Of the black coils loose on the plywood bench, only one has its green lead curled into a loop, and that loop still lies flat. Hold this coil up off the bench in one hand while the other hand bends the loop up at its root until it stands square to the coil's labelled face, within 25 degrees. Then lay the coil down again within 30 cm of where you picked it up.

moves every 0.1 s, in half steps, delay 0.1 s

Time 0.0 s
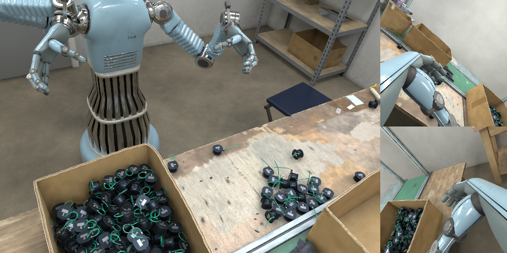C543 R423631434577534446437532430108t516523626i525655627m507655627r489656622l472656603e340610488 L550640493432518429427491567108t516477626i525345627m507345627r489344622l472344603e536695586

hold
Rt507504501i500504499m500501500
Rt536527500i501518492m500513499r500505499
Rt559558483i502532480m499537490r498520493l496505495
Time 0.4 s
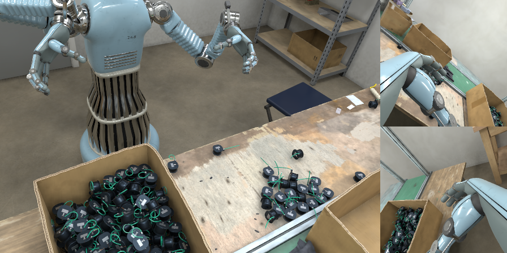C543 R423631434577534446437532430108t518523627i525656627m507655627r489656622l472656603e340610488 L550640493432518429427491567108t516477626i525345627m507345627r489344622l472344603e536695586

Rt554583457i503539468m498545482r495533484l491510489
Rt515587439i503530469m498545468r493537476l486517478
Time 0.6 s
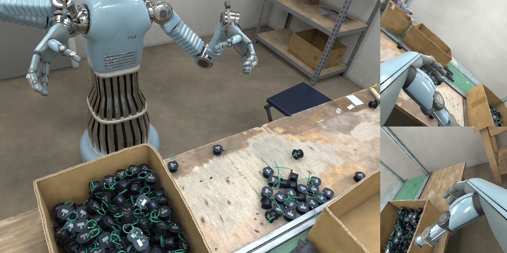C543 R423631434577534446437532430108t552548626i526674619m506672626r488663621l471657602e340610488 L550640493432518429427491567108t516477626i525345627m507345627r489344622l472344603e536695586

Rt483564450m499526476r494528475l487516477
Rt480530476i501506491m500510488r497512486l492508488
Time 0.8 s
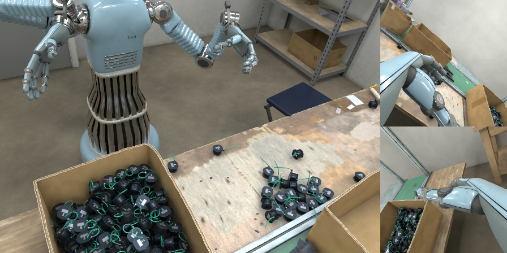C543 R423631434577534446437532430079t585606588i528698596m505704609r484690607l464663596e340610488 L550640493432518429427491567108t516477626i525345627m507345627r489344622l472344603e536695586

Rt488509495i501500500m500498501r499505493
Rt494498507i502491513m500463532r500488514l499499501
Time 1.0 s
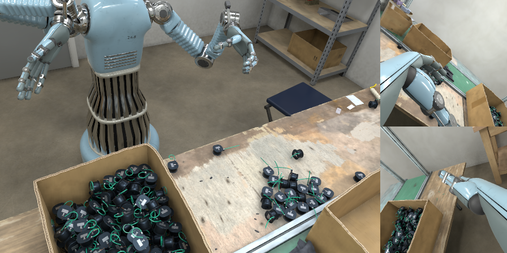C543 R423631434577534446437532430057t566636564i529704588m505715596r481702593l458671585e340610488 L550640493432518429427491567108t516477626i525345627m507345627r489344622l472344603e536695586

Rt489492515i503481525m500392536r504435540l503471522
Rt481487519i503475528m501358484r508373516l515416520
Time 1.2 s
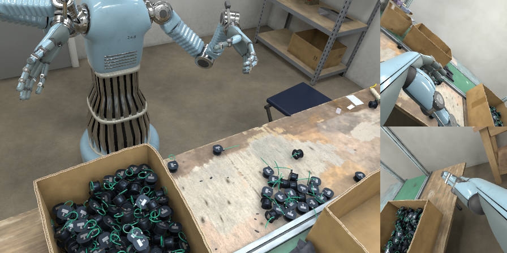C543 R423631434577534446437532430051t563636566i530701592m505706606r481701595l457669588e340610488 L550640493432518429427491567108t516477626i525345627m507345627r489344622l472344603e536695586

Rt476485514i501473525m501392441r509375459l521393479
Rt482492506m501456439r504425432l514423446
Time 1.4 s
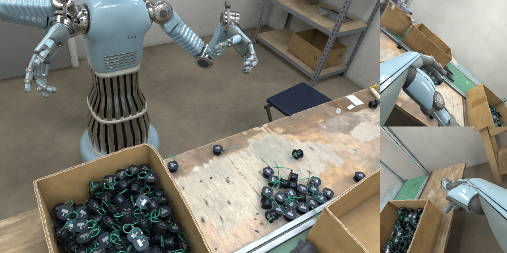C543 R423631434577534446437532430000t553630578i532686611m505607632r486633632l464635612e340610488 L550640493432518429427491567108t516477626i525345627m507345627r489344622l472344603e536695586

Rt490495502i499490508l509471454
Rt497497501i500496503m500499492l503498479
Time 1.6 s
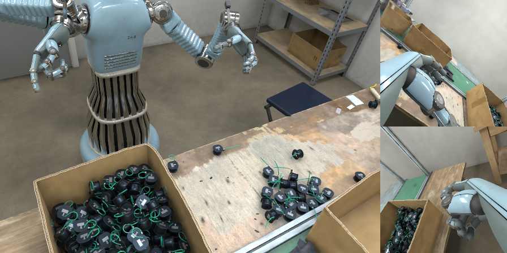C543 R423631434577534446437532430000t538622584i532671624m506563577r490560580l476560579e340610488 L550640493432518429427491567108t516477626i525345627m507345627r489344622l472344603e536695586

Rr500499496
R503500497498498499500t499499501r500500498l501501496 L499500498499502498500
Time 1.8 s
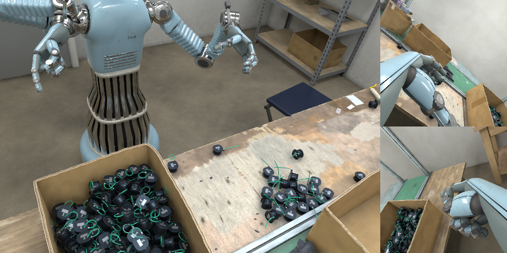C543 R423631434577534446437532430000t535620585i532668627m506563571r490558565l478557561e340610488 L550640493432518429427491567108t516477626i525345627m507345627r489344622l472344603e536695586

R509500490496494499500 L495500495499504496500t500499500i500501500m500501500r500501500l500501501
R520502481495488496500 L487502486497508489500r500502500
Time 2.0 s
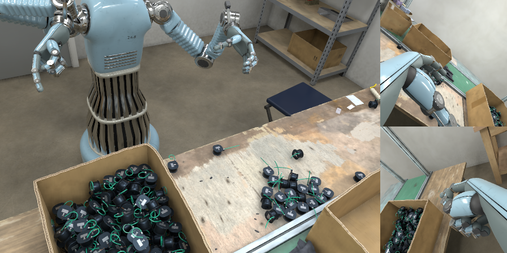C543 R423631434578534447437532429000t535619585i532667627m506562569r490558563l478557558e340610488 L550640493432519429427492568108t516477626i525345627m507345627r489344622l472344603e536695586

R534506470491480493500 L482504476495512482500t500496501i500503501m500502500r500503500l500502501
R541518458488474492500 L476508466494516477500t500498500m500501500l500501501
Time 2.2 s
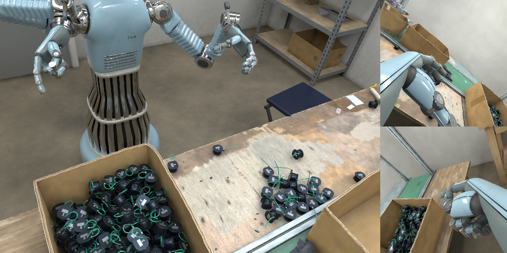C543 R425631432580532449441531426000t534619586i532667627m506562569r491558563l479558557e340611487 L548640492431521431429495570108t516476626i525346627m507345627r489345622l472345604e536695585

R545532451484470491500 L472510461493520473500t500494501i500505501m500503500r500503500l500501501
R544548454482468491500 L468510460492522471500t500499500i500501500m500501500
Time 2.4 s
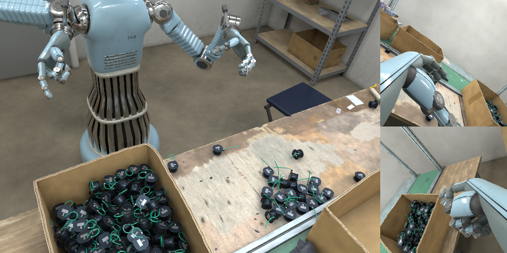C543 R430633427585527456449529419000t534619586i532667627m506562569r491558562l479558557e339612487 L546641488429525435433503574108t516474627i525347628m507346627r489347622l472346605e535696583

R541562464482466489500 L468508460492522471500t500494501i500505501m500504501r500504500l500502501
R529560479486472492500 L474506468493516475500t500498499i500502499m500504500l500502501
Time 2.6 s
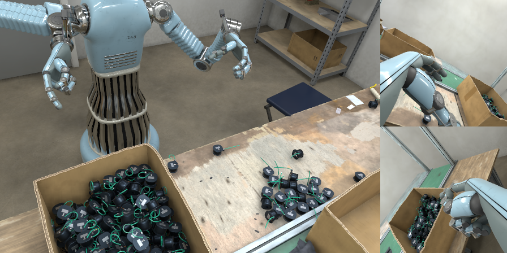C543 R436637422591522465460525412000t534619586i532667627m506562569r491558562l479558557e338614487 L542642484426531440440512579106t516472627i525350628m507348627r489349622l472346605e535696581

R514544494493482496500 L485504479496510484500t500495500i500505500m500505500
R497524497494492498500e482538497 L491504489498506491500t500501499i500500499m500502500
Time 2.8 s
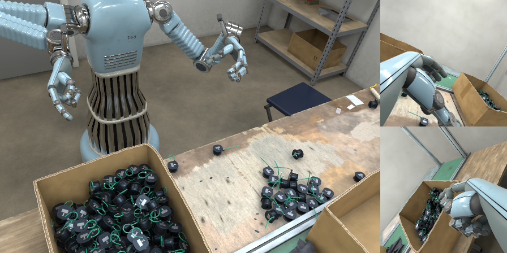C543 R439644420595517474471521407000t534619586i532667627m506562569r491558562l479558557e338615486 L539644480426537444448520583101t516469627i525352629m506350628r489351622l472348606e535696578

R498520499495494496500e472598490 L494504492498504493500
R517526505495488496500e474648480 L493502490498506493500m500499500
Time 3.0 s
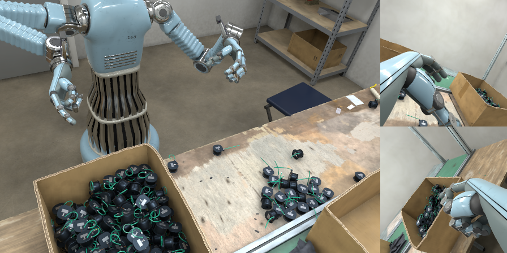C543 R439646420596516476473520406000t534619586i532667627m506562569r491558562l479558557e337617487 L538644479426540446451522584099t516468627i525353628m506352627r489351622l472348606e535696577

R530534511497484497500e488664482 L491502489498506493500
R521526506497488497500e503638497 L493502490498506493500
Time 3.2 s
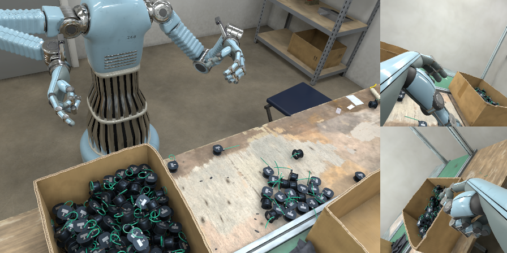C543 R440649420597514479477518404000t534619586i532667627m506562569r491558562l479558557e334632485 L537644478426541447453525585101t516470626i525352628m506352628r489351622l472348606e535696576

R508520502497492497500e503618511 L492500491498506493500t500499501i500501500m500502500r500501500l500501500
R511534512493486496500e514648531 L486504484496508486500i500501500m500500499
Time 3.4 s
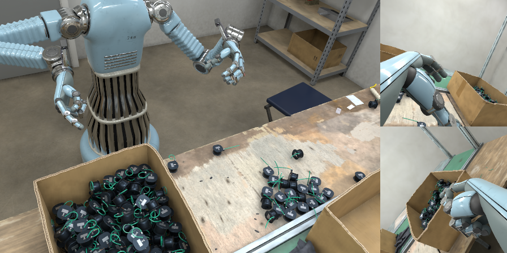C543 R443652421598513484482517403000t534619586i532667627m506562569r491558562l479558557e334647484 L536645476426543449456526586101t516470626i525352628m506352627r489351622l472348606e535696575

R518552524489478495500e523670557 L479510471495514480500t500497500i500502500m500501500r500501500l500501500
R524554534486474492500e526646570 L474508466495518476500t500499501i500502500m500502500r500503500l500502500
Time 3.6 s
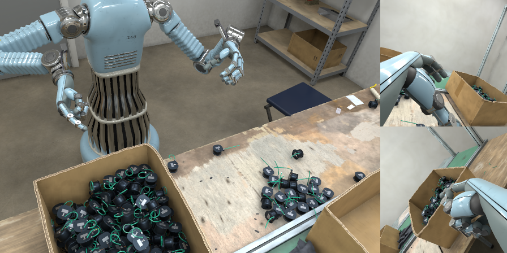C543 R444655422599512489487515402000t534619586i532667627m506562569r491558562l479558557e335662487 L535646475426546450460530587100t516470627i525353628m506353627r489352622l472350606e535695574

R530554548484470491500e519604572 L471510463493520473500t500499501
R535548560482468491500e512572568 L468512460492520471500t500497501m500501500r500503500l500503500
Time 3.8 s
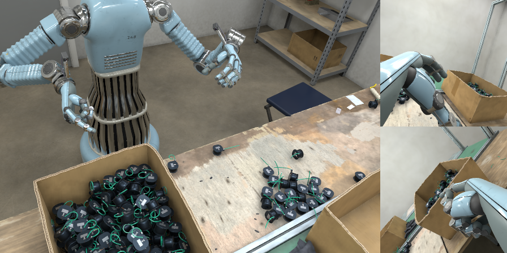C543 R447661426600509498497511401000t534619586i532667627m506562569r491558562l479558557e338679494 L532647471427551454469535589098t516468627i525354628m506353627r489353622l472350606e536694571

R535538568482466489500e507550556 L468514460490522470500t500495502i500503501m500502501r500502500
R537530567484466489500e503526534 L468514460490522470500t500499500i500504500m500504500r500503500l500503500
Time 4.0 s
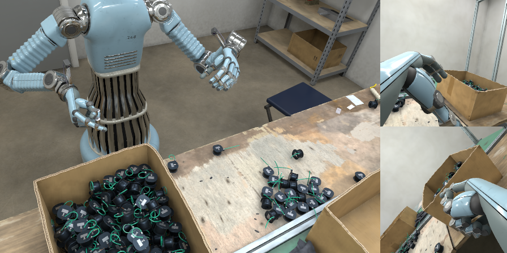C543 R451666433599506510510504401000t534619586i532667627m506562569r491558562l479558557e340687502 L529649467430558459480540589097t516468628i525355628m506354627r489355622l472352606e536693567

R540532551484466491500e498500501 L470516460492522471500t500498498
R540534534484466491500e496476472 L470516460492520469500i500503499m500504499r500503500l500503500
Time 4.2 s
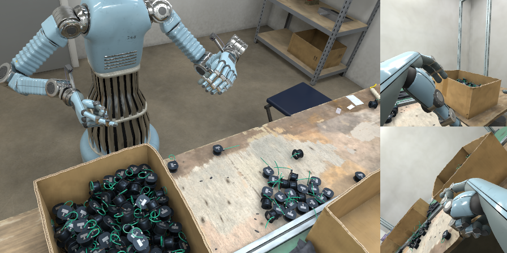C543 R455670441598502522522497402000t534619586i532667627m506562569r491558562l479558557e341691506 L526651462433564462493545589093t516466629i525357628m506356628r489356622l472354607e536692562

R536536521486470492500e498462449 L468518458492520469500t500496499m500503500
R528532510487476494500e500458442 L468518460492522469500t500497500i500503500m500504500r500503500l500503500
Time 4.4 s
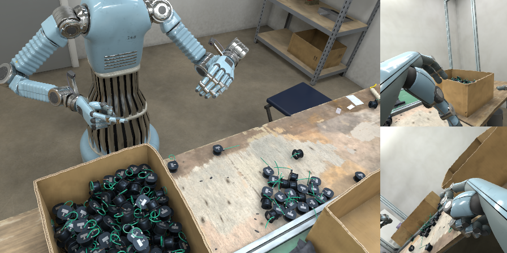C543 R459673446594501534534489406000t534619586i532667627m506562569r491558562l479558557e341690504 L522653458438571466506548588090t516465627i525359628m506359627r489358622l472356607e536690557

R520524504492482498500 L470520460492522471500t500499500i500501500m500501500
R510514501496490499500 L472520461490522470500t500496501i500504501m500502501r500504500l500503499
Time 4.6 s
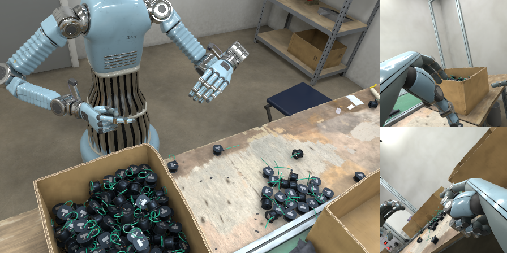C543 R463677448591500542542483411000t534619586i532667627m506562569r491558562l479558557e341686498 L519655454444577469519549585086t516463627i525360627m506361627r489359622l472357607e536688552

R504506501 L471520463490522468500t500495500i500503500m500502500
L471522463492520469500i500503500r500504500l500503500
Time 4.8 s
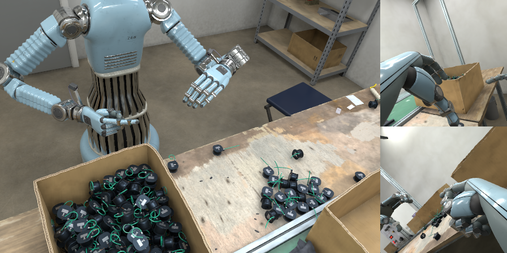C543 R464679448589500546545482413000t534619586i532667627m506562569r491558562l479558557e341683495 L516658449450582470532549581084t516462627i525362627m506361627r489361622l473359607e536685547

L474524461492520469500t500500499i500500499r500502500l500501500
L474526461492522471500t500498500i500502500m500501500r500503500l500503500
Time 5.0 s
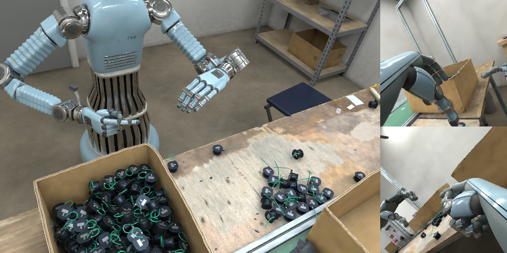C543 R464679448589500546545482413000t534619586i532667627m506562569r491558562l479558557e342684494 L513661445458586472545547576078t516459627i525364628m506363627r489363622l473361606e535682542

L473528463492522471500t500494501i500505501m500503501
L475530464490522468500t500496500i500505500m500505500r500503500l500503500
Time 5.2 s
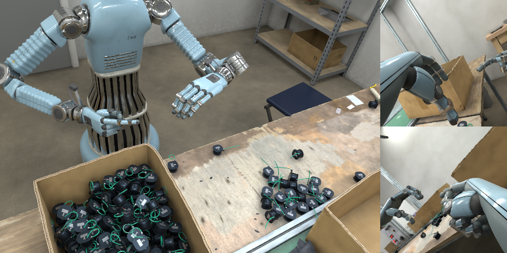C543 R464679448589500546545482413000t534619586i532667627m506562569r491558562l479558557e342683494 L511664441466590472556543571077t517458628i525364627m506363627r489365622l473362606e534679537

L478532467490522468500t500499500i500501500m500501500l500502500
L480534467492520471500t500496500i500503500m500502500r500503500l500503500
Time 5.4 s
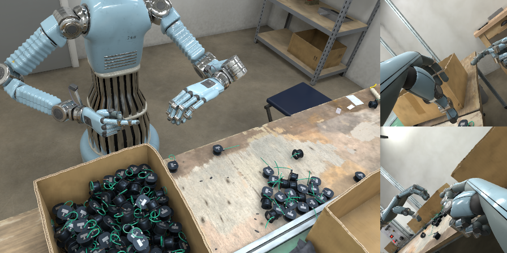C543 R464679448589500546545482413000t534619586i532667627m506562569r491558562l479558557e342683494 L508667437474592472567538564070t517454628i525368628m506366628r489366622l473364606e533676533

L482536468492520471500t499500500i501500500m501500500
L484538468490522468500t500495500i500504500m500503500
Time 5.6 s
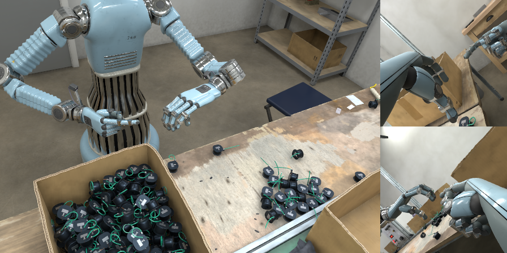C543 R464679448589500546545482413000t534619586i532667627m506562569r491558562l479558557e342683494 L507671433482594471576532557070t517454628i525368628m506367627r489368622l473366606e531673529

L487540471490522468500t499500500i500500499m500500499
L491540474492520471500t500495500i500503500m500502500
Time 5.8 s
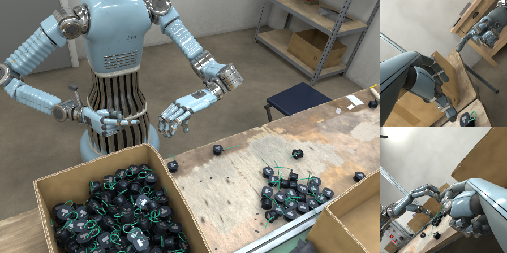C543 R464679448589500546545482413000t534619586i532667627m506562569r491558562l479558557e342683494 L505676429491594469584524549067t516452628i525370628m507368627r489369622l473367606e529670525

L493538481493518473500t500501500i500499500m500502500
L496532486494514477500i500500501
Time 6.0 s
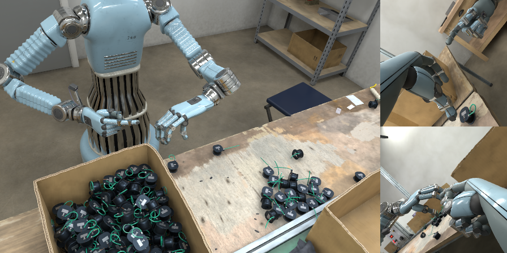C543 R464679448589500546545482413000t534619586i532667627m506562569r491558562l479558557e342683494 L504680426499594466590516541065t516451628i525371627m507368627r489369622l473367606e527667521

L498522491496510486500t500502500i500499500
L499510496498506493500
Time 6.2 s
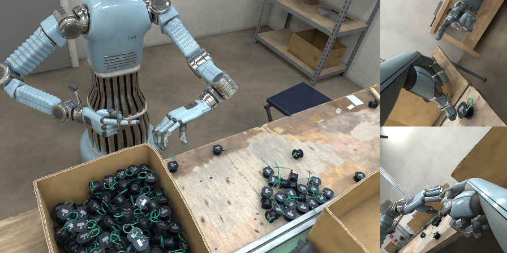C543 R464679448589500546545482413000t534619586i532667627m506562569r491558562l479558557e342683494 L504684424505593464593509536064t516451628i525371628m507370627r489369622l473367606e526665519

L501504498
hold
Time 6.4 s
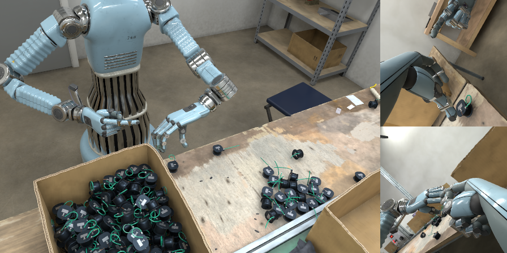C543 R464679448589500546545482413000t534619586i532667627m506562569r491558562l479558557e341683494 L504685424507593463594507533064t516451628i525371628m507370627r489369622l473367606e525664518

hold
L501506498
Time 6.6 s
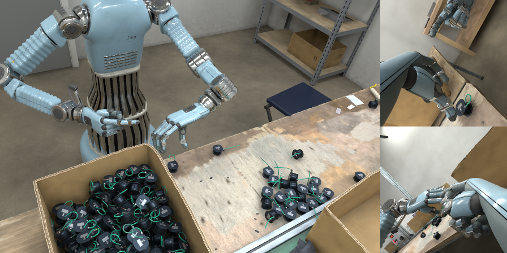C543 R464679448589500546545482413000t534619586i532667627m506562569r491558562l479558557e342683494 L504686423507593463594506533064t516451628i525371627m507370627r489369622l473367606e525664518

L500516494
L499532487
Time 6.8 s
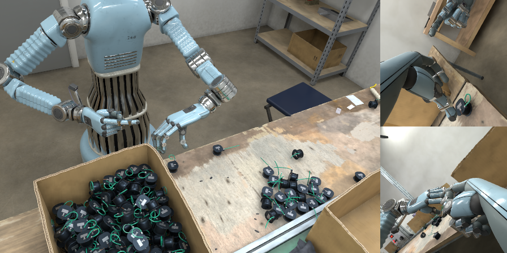C543 R464679448589500546545482413000t534619586i532667627m506562569r491558562l479558557e342683494 L504687423507593463594506533064t516451628i525371627m507370627r489369622l473367606e525664518

L501544482499500498500r500503500l500503500
L502548480t500497500i500502500m500501500
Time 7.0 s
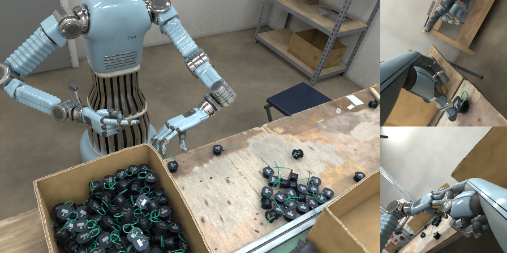C543 R464679448589500546545482413000t534619586i532667627m506562569r491558562l479558557e342683494 L504691421507593463594506533064t516451628i525371627m507370627r489369622l473367606e524665517

L502544478t500496500i500505500m500505500r500505500l500504500
L501536484t500495500
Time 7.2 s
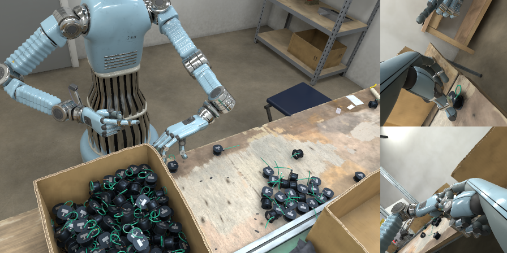C543 R464679448589500546545482413000t534619586i532667627m506562569r491558562l479558557e341683494 L505696419508592462594506533062t516450628i525372627m507371627r489372622l473370606e521664516

L503526490t500499500i500501500m500501500r500504500l500504500
L502514494t500494500i500504500m500502500
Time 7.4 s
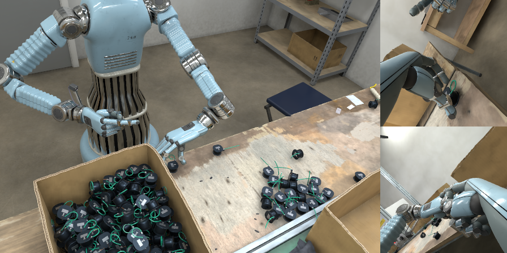C543 R464679448589500546545482413000t534619586i532667627m506562569r491558562l479558557e341683494 L505700417507592462594506533056t516447628i525375627m507374627r489374622l473372606e519663513

L501508496t500499500i500502500m500501500
Lt500494500i500505500m500503500
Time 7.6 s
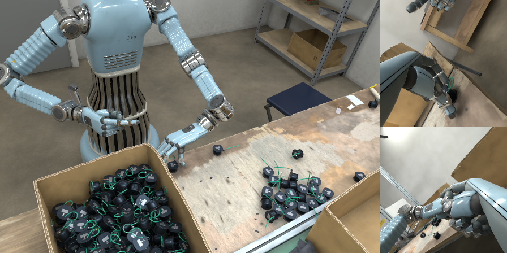C543 R464679448589500546545482413000t534619586i532667627m506562569r491558562l479558557e341683494 L505701417508592462594506533053t516445628i525376627m506375627r489376622l473374606e518662512

Lt500499500i500502500m500501500
Lt500495500i500504500m500502500r500505500l500505500
Lt500497499i500505500m500505500
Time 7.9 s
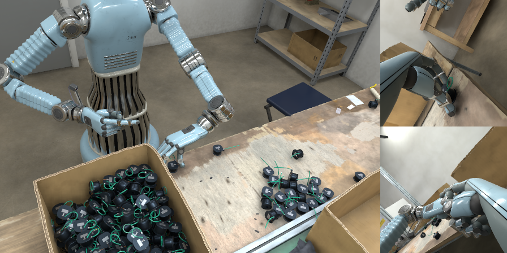C543 R464679448589500546545482413000t534619586i532667627m506562569r491558562l479558557e341683494 L505702416508592462594506533049t516443628i525379627m506376627r489376622l473374606e518662512

Li500505500r500505500l500505500
Lt500497499i500505500m500505500r500505500l500505500
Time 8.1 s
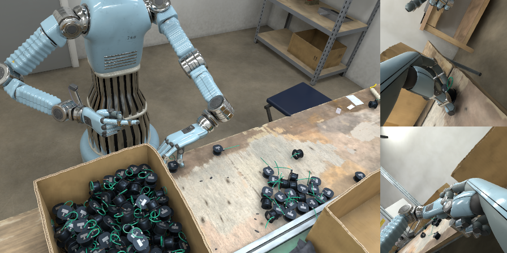C543 R464679448589500546545482413000t534619586i532667627m506562569r491558562l479558557e341683494 L505702416508592462594506533045t516441628i525381627m506378627r489380622l473378606e518662512

Lt500495499i500505500m500505500r500505500l500505500
Lt500495499i500505500m500505500r500505500l500505500
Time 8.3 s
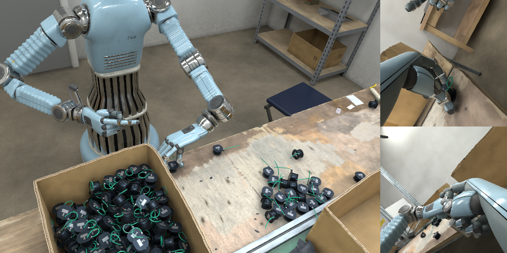C543 R464679448589500546545482413000t534619586i532667627m506562569r491558562l479558557e341683494 L505702416508592462594505533040t516439627i525384627m506381627r489382622l473381606e518662512

Lt500495499i500505500m500505500r500505500l500505500
Lt500501500i500505500m500499500r500505500l500505500
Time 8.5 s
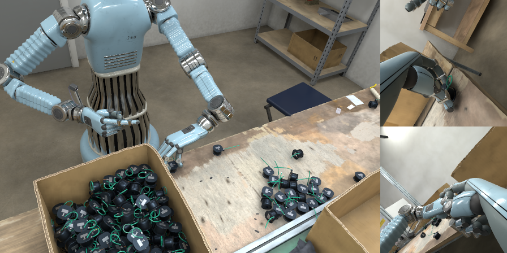C543 R464679448589500546545482413000t534619586i532667627m506562569r491558562l479558557e341683494 L505702416508592462594505533033t517435627i525387627m506384627r489386622l472384606e518662512

Lt500496500i500503500m500501500l500503500
Lt500491499i499505499m500503499
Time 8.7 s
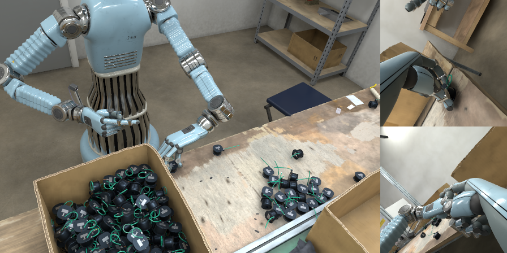C543 R464679448589500546545482413000t534619586i532667627m506562569r491558562l479558557e341683494 L505702416508592462594506533031t517434626i525389628m506385628r489389622l472387606e518662512

Lt500485498i499508498m500505499
Lm500505499
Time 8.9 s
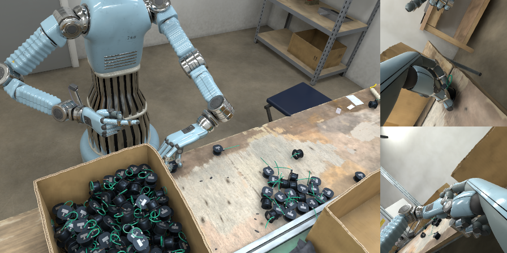C543 R464679448589500546545482413000t534619586i532667627m506562569r491558562l479558557e341683494 L505702416508592462594506533029t517433627i525389628m506384628r489390622l472388606e518662512

Lt501488497i499511497m500508498r500503500l500503500
Lm500509498
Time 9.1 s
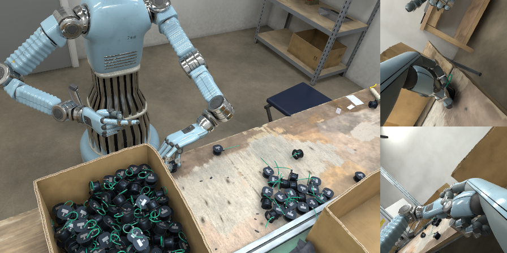C543 R464679448589500546545482413000t534619586i532667627m506562569r491558562l479558557e341683494 L505702416508592462594506533026t516429626i525389628m506384628r489390622l472388606e518662512

Li499511498l500502500
L500498500
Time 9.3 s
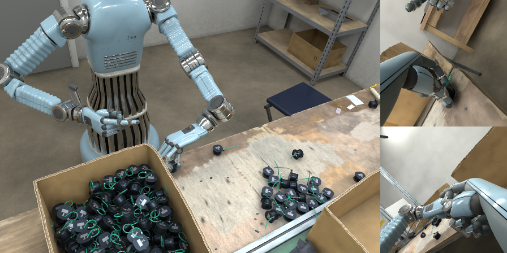C543 R464679448589500546545482413000t534619586i532667627m506562569r491558562l479558557e341683494 L505702416508592462594506533025t516429626i525389628m507384628r489393622l472390606e518662512

L500486500
R502500501 L500468500
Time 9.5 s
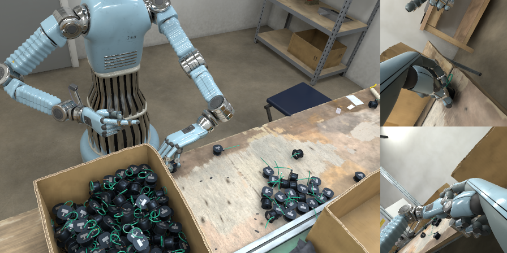C543 R464679448589500546545482413000t534619586i532667627m506562569r491558562l479558557e341683494 L505702416508592462594506533025t516428626i525389628m507384628r489393622l472391606e518662512

R512498501 L506438502500498500500
R529500500e521510485 L513414506500496500500
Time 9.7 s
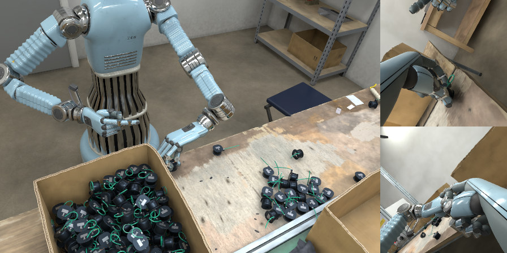C543 R464679448589500546545482413000t534619586i532667627m506562569r491558562l479558557e342684494 L505699416508592462594505533024t517428626i525390628m507385628r489393622l472391606e518661512

R557502498e546528478 L527400508500494500500
R580502496e571550477 L538400511500492500500
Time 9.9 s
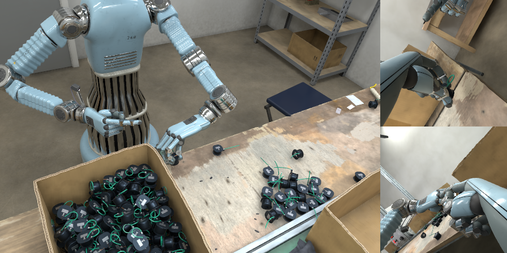C543 R467679448589500546545482413000t534619586i532667627m506562569r491558562l479558557e344685493 L506689417509592462594505534024t517428626i525390628m507385628r489393622l472391606e521659513

R598500493e591560474 L544406513499492502500
R603498488499498502500e601554475 L544418513499492502500
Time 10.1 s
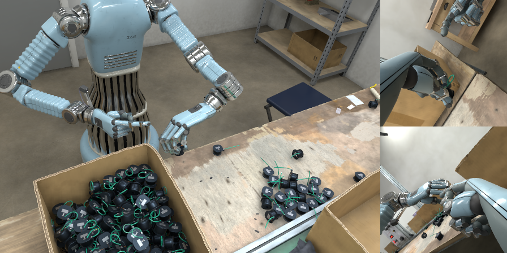C543 R475679447589500546546482413000t534619586i532667627m506562569r491558562l479558557e351690490 L510678418510592463593505537024t517428626i525390628m507385628r489393622l472391606e523654513

R591496487e591538478 L535438510500494500500
R571496485e573526484 L521462506500496500500
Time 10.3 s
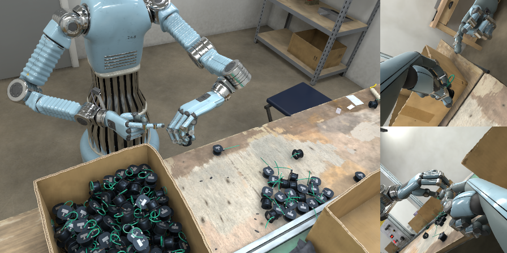C543 R487679446588500547547482413000t534619586i532667627m506562569r491558562l479558557e362695487 L516669419510592463591506540024t517428626i525390628m507385628r489393622l472391606e526649514

R543498487e546516490 L510482503500498500500
R521498491
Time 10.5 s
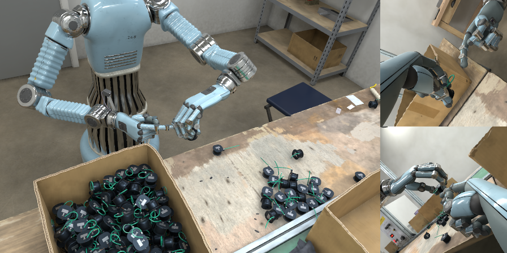C543 R495679444588500548547481414000t534619586i532667627m506562569r491558562l479558557e370698484 L518665420511592463591506542024t517428626i525390628m507385628r489393622l472391606e527646514

R507498496
hold
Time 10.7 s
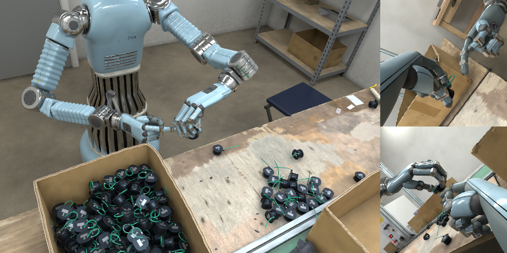C543 R498679443588500548547482414000t534619586i532667627m506562569r491558562l479558557e373698484 L519664420511592463591506542024t517428626i525390628m507385628r489393622l472391606e527646514

hold
R504498499
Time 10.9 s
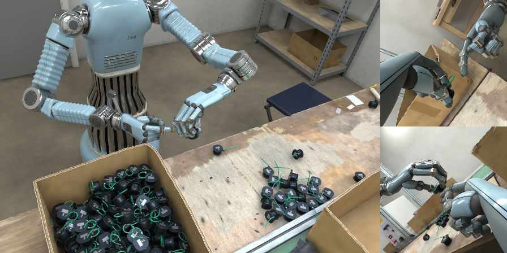C543 R498679443588500547546482413000t534619586i532667627m506562569r491558562l479558557e373698484 L519664420511592463591506542024t517428626i525390628m507385628r489393622l472391606e527646514

R509496498 L499500502
R517492499
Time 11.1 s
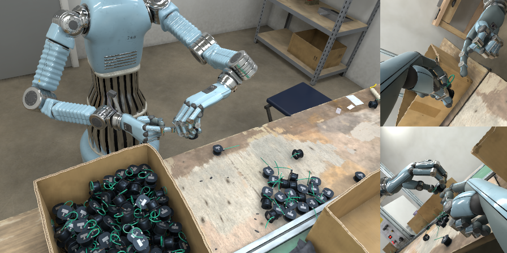C543 R499678443588500547546482413000t534619586i532667627m506562569r491558562l479558557e374699484 L519664420511592463591506542024t517428626i525390628m507385628r489393622l472391606e527646514

R523490498
R526488497 L500498500
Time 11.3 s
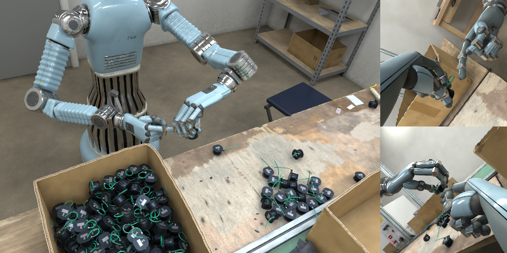C543 R501677443588500547547482413000t534619586i532667627m506562569r491558562l479558557e375699483 L519664420511592463591506542024t517428626i525390628m507385628r489393622l472391606e527646514

R523484498498498499500
R512482501
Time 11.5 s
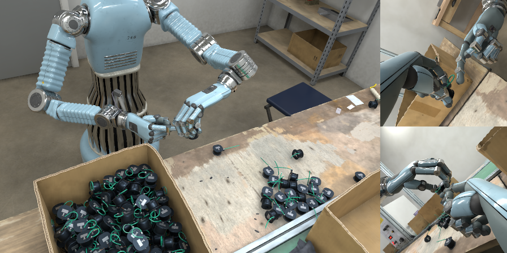C543 R504676442588500548547482414000t534619586i532667627m506562569r491558562l479558557e378699482 L519664420511592463591506542024t517428626i525390628m507385628r489393622l472391606e527646514

R499482502
R495482503
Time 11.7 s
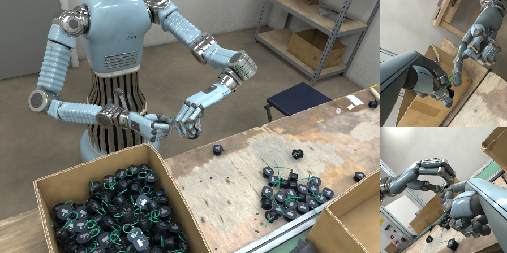C543 R505674442588501548547481414000t534619586i532667627m506562569r491558562l479558557e380699481 L519664420511592463591506542024t517428626i525390628m507385628r489393622l472391606e527646514

R495484503
R498482501
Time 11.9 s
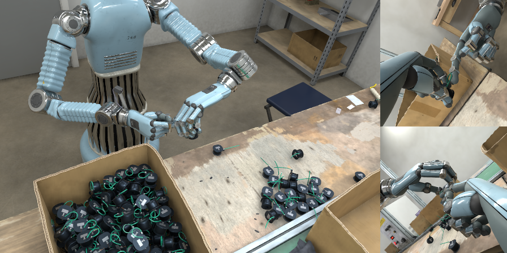C543 R504672442588501548547481414000t534619586i532667627m506562569r491558562l479558557e380699481 L519664420511592463591506542024t517428626i525390628m507385628r489393622l472391606e527646514

R501482498
R501484496
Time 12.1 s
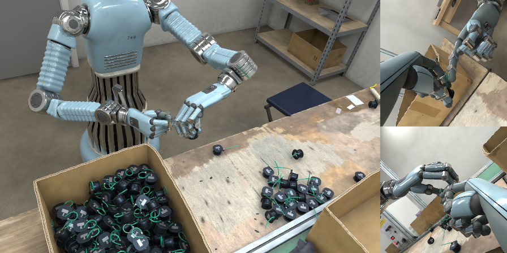C543 R504671442588501548547481414000t534619586i532667627m506562569r491558562l479558557e380698481 L519664420511592463591506542024t517428626i525390628m507385628r489393622l472391606e527646514

R502488494
R502490494
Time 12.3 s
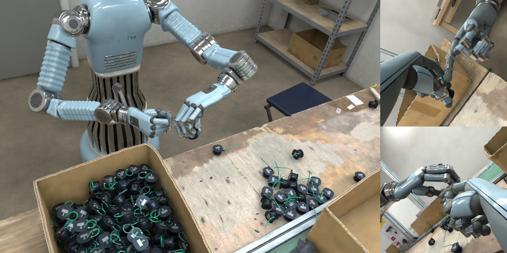C543 R504669442588501548547481414000t534619586i532667627m506562569r491558562l479558557e380698480 L519664420511592463591506542024t517428626i525390628m507385628r489393622l472391606e527646514

hold
R498498501
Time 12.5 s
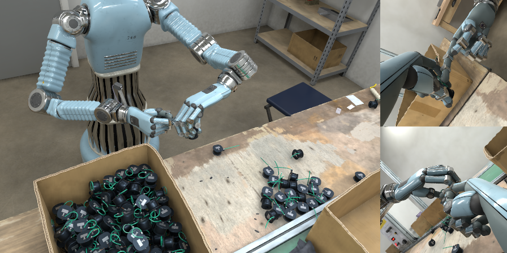C543 R504668441588501548547481414000t534619586i532666627m506562569r491558562l479558557e380697479 L519664420511592463591506542024t517428626i525390628m507385628r489393622l472391606e527646514

R494502507
R484506512 Li498512497r500501500
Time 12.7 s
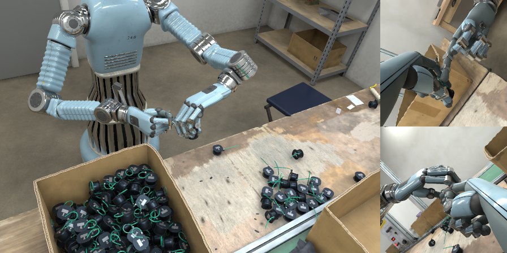C543 R504668441588501548547481414000t534619586i532666627m506562569r491558562l479558557e380697479 L519664420511592463591506542024t517428626i525390628m507385628r489393622l472391606e527646514

R473510515
R463516512
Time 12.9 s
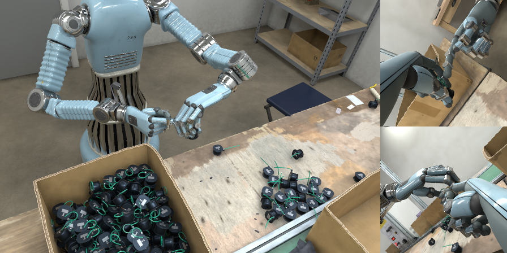C543 R502669443588501548547481414000t534619586i532666627m506562569r491558562l479558557e379698481 L519664420511592463591506542024t517428626i525390628m507385628r489393622l472391606e527646514

R462518510
R471514506
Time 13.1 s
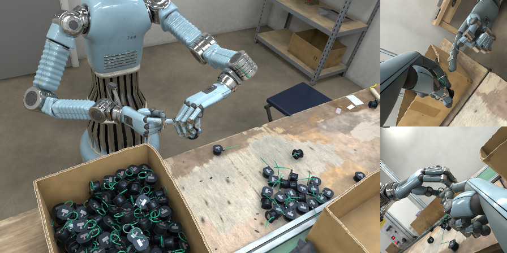C543 R498671444588501548547481414000t534619586i532666627m506562569r491558562l479558557e375698482 L519664420511592463591506542024t517428626i525390628m507385628r489393622l472391606e527646514

R482508505
R491504502
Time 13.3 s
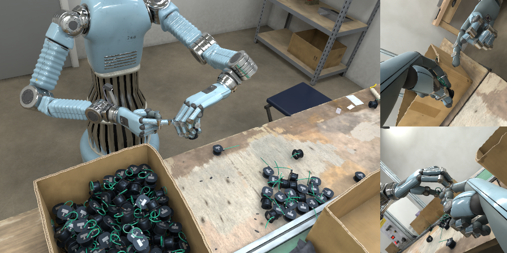C543 R495673444588501548547481414000t534619586i532666627m506562569r491558562l479558557e371698484 L518664420511592463591506542024t517428626i525390628m507385628r489393622l472391606e527646514

hold
R500498500
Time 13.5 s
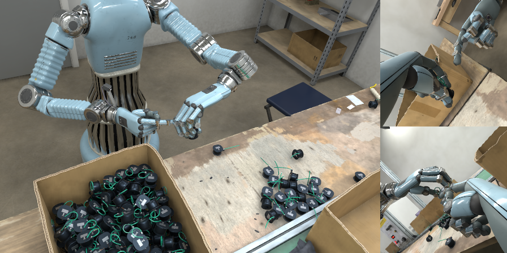C543 R494673444588501548547481414000t534619586i532666627m506562569r491558562l479558557e370697484 L518664420511592463591506542024t517428626i525390628m507385628r489393622l472391606e527646514

hold
hold
hold
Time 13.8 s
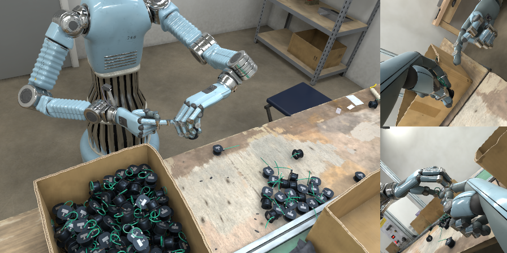C543 R494673445588501548547481414000t534619586i532666627m506562569r491558562l479558557e370697484 L519664420511592463591506542024t517428626i525390628m507385628r489393622l472391606e527646514

R487500502500504500500
R470498504500508500500 L499502502
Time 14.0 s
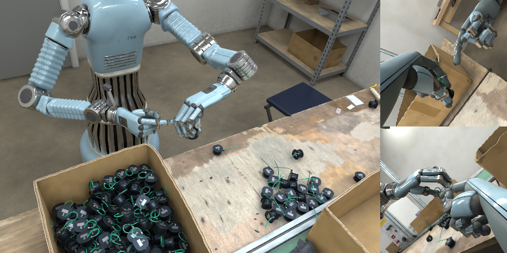C543 R494673445588501548547481414000t534619586i532666627m506562569r491558562l479558557e370697484 L519664420511592463591506542024t517428626i525390628m507385628r489393622l472391606e527646514

R445492503500512500500 L499512502503496503500
R425484499501516498500 L499526502504492507500
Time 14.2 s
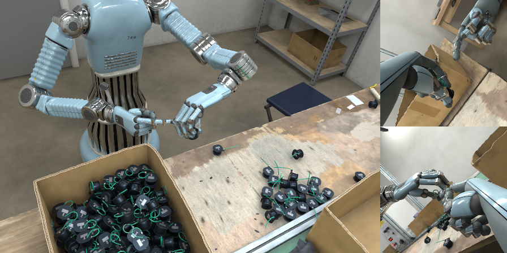C543 R490672445590501544544481412000t534619586i532666627m506562569r491558562l479558557e368699487 L519665420511592463590506542024t517428626i525390628m507385628r489393622l472391606e527646514

R420476488501520498500 L499552502506486514500
R427468477500520500500 L499576502509482519500
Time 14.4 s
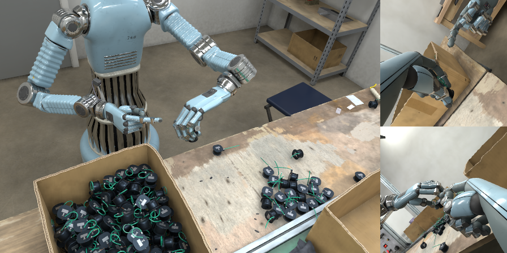C543 R481671444592500538538481409000t534619586i532666627m506562569r491558562l479558557e364701493 L518669420509594466588508546024t517428626i525390628m507385628r489393622l472391606e527649515

R450472477500514500500 L502594501510480522500
R471480484501510498500 L501598502511482520500
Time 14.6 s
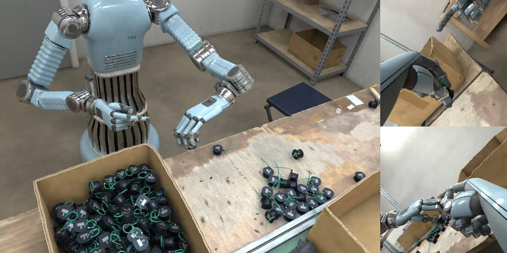C543 R474667441595501531531481407000t534619586i532666627m506562569r491558562l479558557e360703498 L518678420504595470584513553024t517428626i525390628m507385628r489393622l472391606e528656517

R488490490 L501594502507488512500
L499584502502494507500
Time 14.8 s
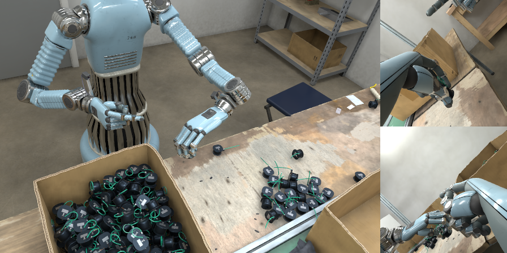C543 R472666439596500528528482406000t534619586i532666627m506562569r491558562l479558557e360703500 L518689421499597474579516559024t517428626i525390628m507385628r489394622l472391606e527663519

L498562501
L500538500t502491499m500508497
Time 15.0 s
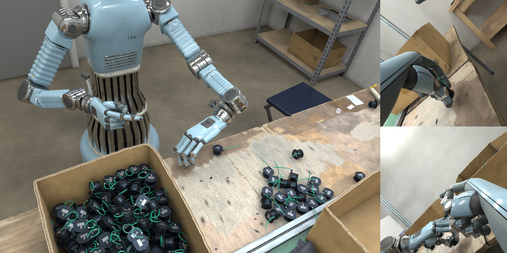C543 R472665439596500528528482406000t534619586i532666627m506562569r491558562l479558557e360703500 L518698421497597475578518560024t517428626i525390628m507385628r489394622l472391606e526667520

L500518500
L500510500
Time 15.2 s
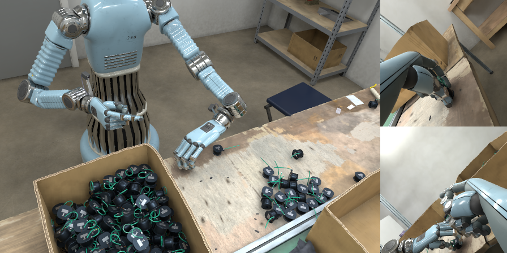C543 R472665439596500528528482406000t534619586i532666627m506562569r491558562l479558557e360703500 L518702421497597475578518560024t517428626i525390628m507386628r489394622l472391606e525668520

hold
Lt500494499i499510498m500507498
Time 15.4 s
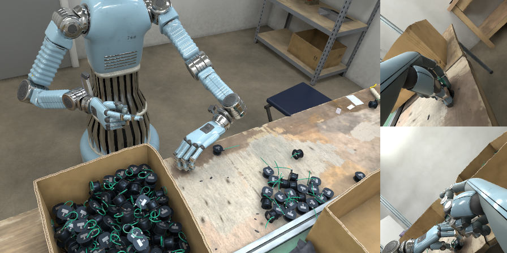C543 R472665439596500528528481406000t534619586i532666627m506562569r491558562l479558557e360703500 L518702421497597474578518560023t518428627i525390628m507386627r489394622l472391606e525669520

Lt499493498i499511497
Lt500492498
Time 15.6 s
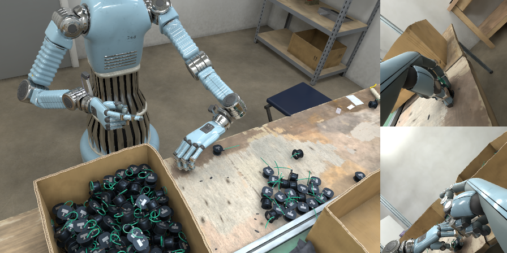C543 R472665439596500529528482406000t534619586i532666627m506562569r491558562l479558557e360703500 L518702421498597474578518560023t518428627i525390628m507386627r489394622l472391606e525668520

Lt500493498i499508498m500505498
Lt501497500i500503500m500502500
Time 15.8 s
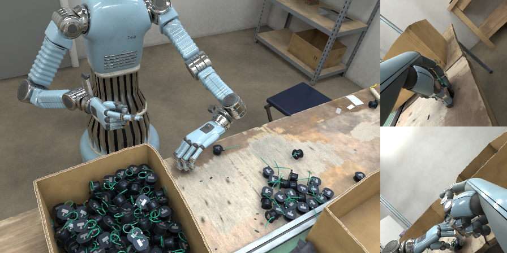C543 R472665439596500528528482406000t534619586i532666627m506562569r491558562l479558557e360703500 L518702421498597475578518560023t517428627i525390627m507386627r489394622l472391606e525668520

Lt501501499i500499500m500499500r500499500l500499500
Lt501503499i500497500m500497500r500496500l500496500
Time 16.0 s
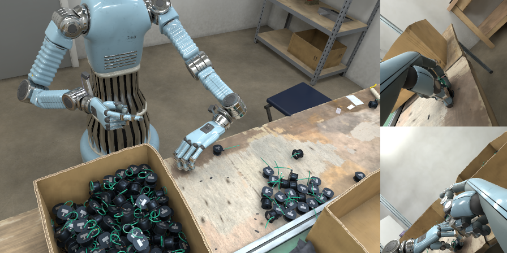C543 R471665439596500528528482406000t534619586i532666627m506562569r491558562l479558557e360703500 L518702421498597475578518560024t517429627i525390628m507385628r489394622l472391606e525668520

L499502502t500505500i499495500m500495500r500494500l500494500
Lt499509501i499494500m500494500r500488500l500490500
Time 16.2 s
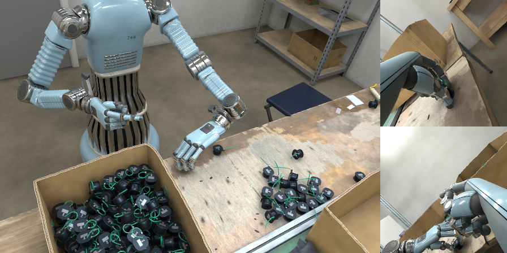C543 R472665439596500528528482406000t534619586i532666627m506562569r491558562l479558557e360703500 L518702421498597475578518560029t518431626i525387628m507383628r489392622l472388606e525668520

Lt499510501i499495500r500491500l500492500
Lt499510501i500498500m500499500
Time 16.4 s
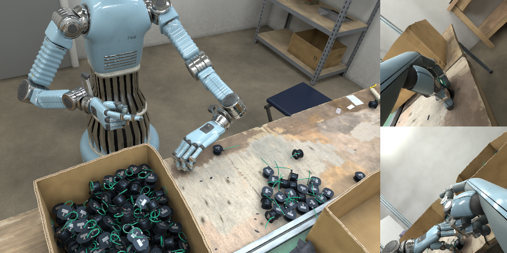C543 R471665439596500528528482406000t534619586i532666627m506562569r491558562l479558557e360703500 L518702421498597474578518560037t517435627i525383628m507380628r489385622l472382606e525669520

L502500501t499511501i500497500m500499500r500496500l500495500
L501490504t499510500m500501500
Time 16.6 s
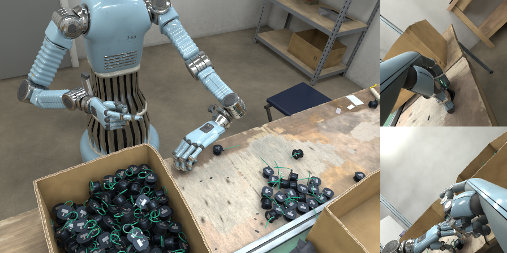C543 R471665439596500528528482406000t534619586i532666627m506562569r491558562l479558557e360703500 L518702421498597474578518560043t516440627i524382628m507379628r489382622l472380606e525669520

L502474509t499511500i500494500m500497500r500494500l500494500
L502444515t500505500r500496500
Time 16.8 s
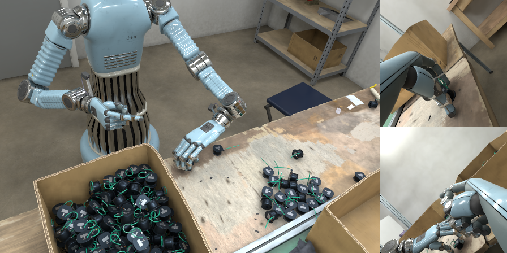C543 R472666439596500529528482406000t534619586i532666627m506562569r491558562l479558557e360703500 L518701421498597475578517560050t516446628i524380628m507379628r489379622l472376606e525669520

L504418524499500498500i500494500m500495500r500494500l500494500
R499498502 L504406538496500491500t501499500e540494536
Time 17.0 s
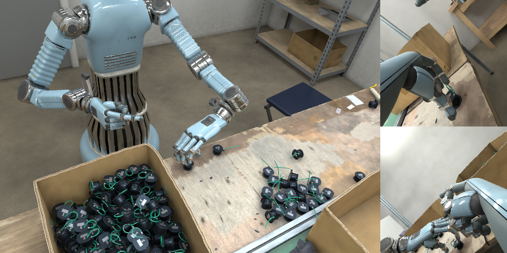C543 R472665439596500529528482406000t534619586i532666627m506562569r491558562l479558557e360703500 L519693423498597474578517560057t516450628i524376628m507376628r489376622l472373606e527669522

L502406551494500484500t500501500i500495500m500495500r500495500l500495500
L501414556491500481500
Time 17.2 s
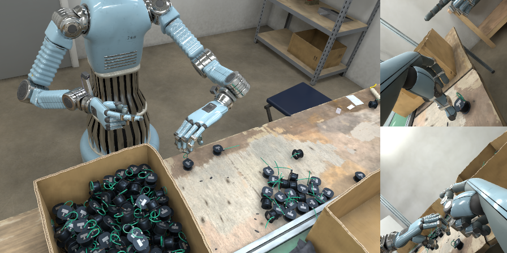C543 R472665439596500529528481406000t534619586i532666627m506562569r491558562l479558557e360703500 L519683428503596473579514560059t516450628i524374628m507374628r489373622l472370606e531668525

L502424552491500481500t500502500
L503446540494500486500
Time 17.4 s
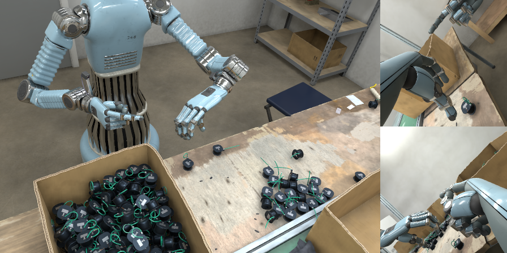C543 R472665439596500529528481406000t534619586i532666627m506562569r491558562l479558557e360703500 L520674434511594469579510560063t516451628i525371628m507371628r489371622l472368606e536668530

L503466526496500491500
L501486511
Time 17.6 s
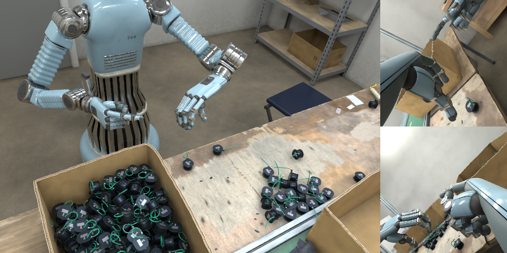C543 R472665439596500529528481406000t534619586i532666627m506562569r491558562l479558557e360703500 L520669437516593467580508560064t516451628i525371628m507371628r489370622l472368606e539667533

L501494502
L500498500500500500500
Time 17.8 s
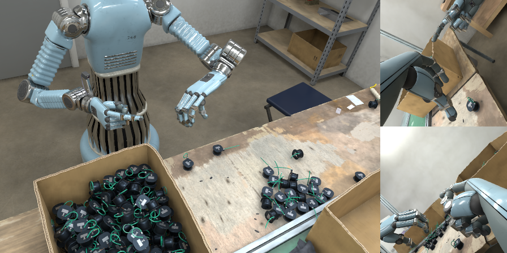C543 R472665439596500529528482406000t534619586i532666627m506562569r491558562l479558557e360703500 L520668438517593467580507560064t516451628i525371628m507371628r489370622l472368606e539666534

hold
hold
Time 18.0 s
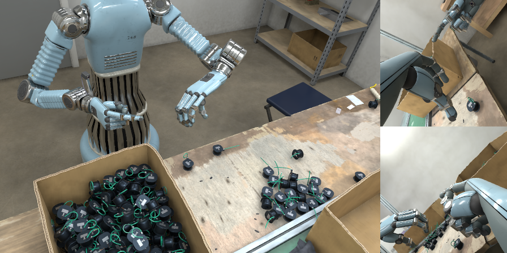C543 R472665439596500528528482406000t534619586i532666627m506562569r491558562l479558557e360703500 L520667438517593467580507560064t516451628i525371628m507371628r489370622l472368606e539666534

hold
hold
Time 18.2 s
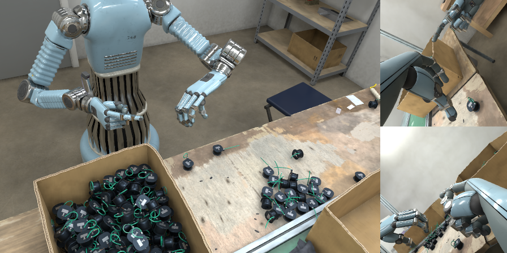C543 R472665439596500528528482406000t534619586i532666627m506562569r491558562l479558557e360703500 L520667438517593467580507560064t516451628i525371628m507371628r489370622l472368606e539666534

hold
hold
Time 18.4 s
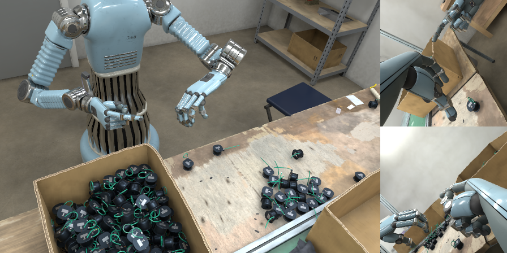C543 R472665439596500528528482406000t534619586i532666627m506562569r491558562l479558557e360703500 L520667438517593467580507560064t516451628i525371628m507371628r489370622l472368606e539666534

L499500502
hold
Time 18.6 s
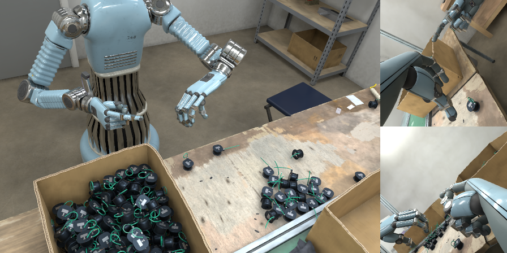C543 R472665439596500528528482406000t534619586i532666627m506562569r491558562l479558557e360703500 L520667438517593467580507560064t516451628i525371628m507371628r489370622l472368606e539666534

done
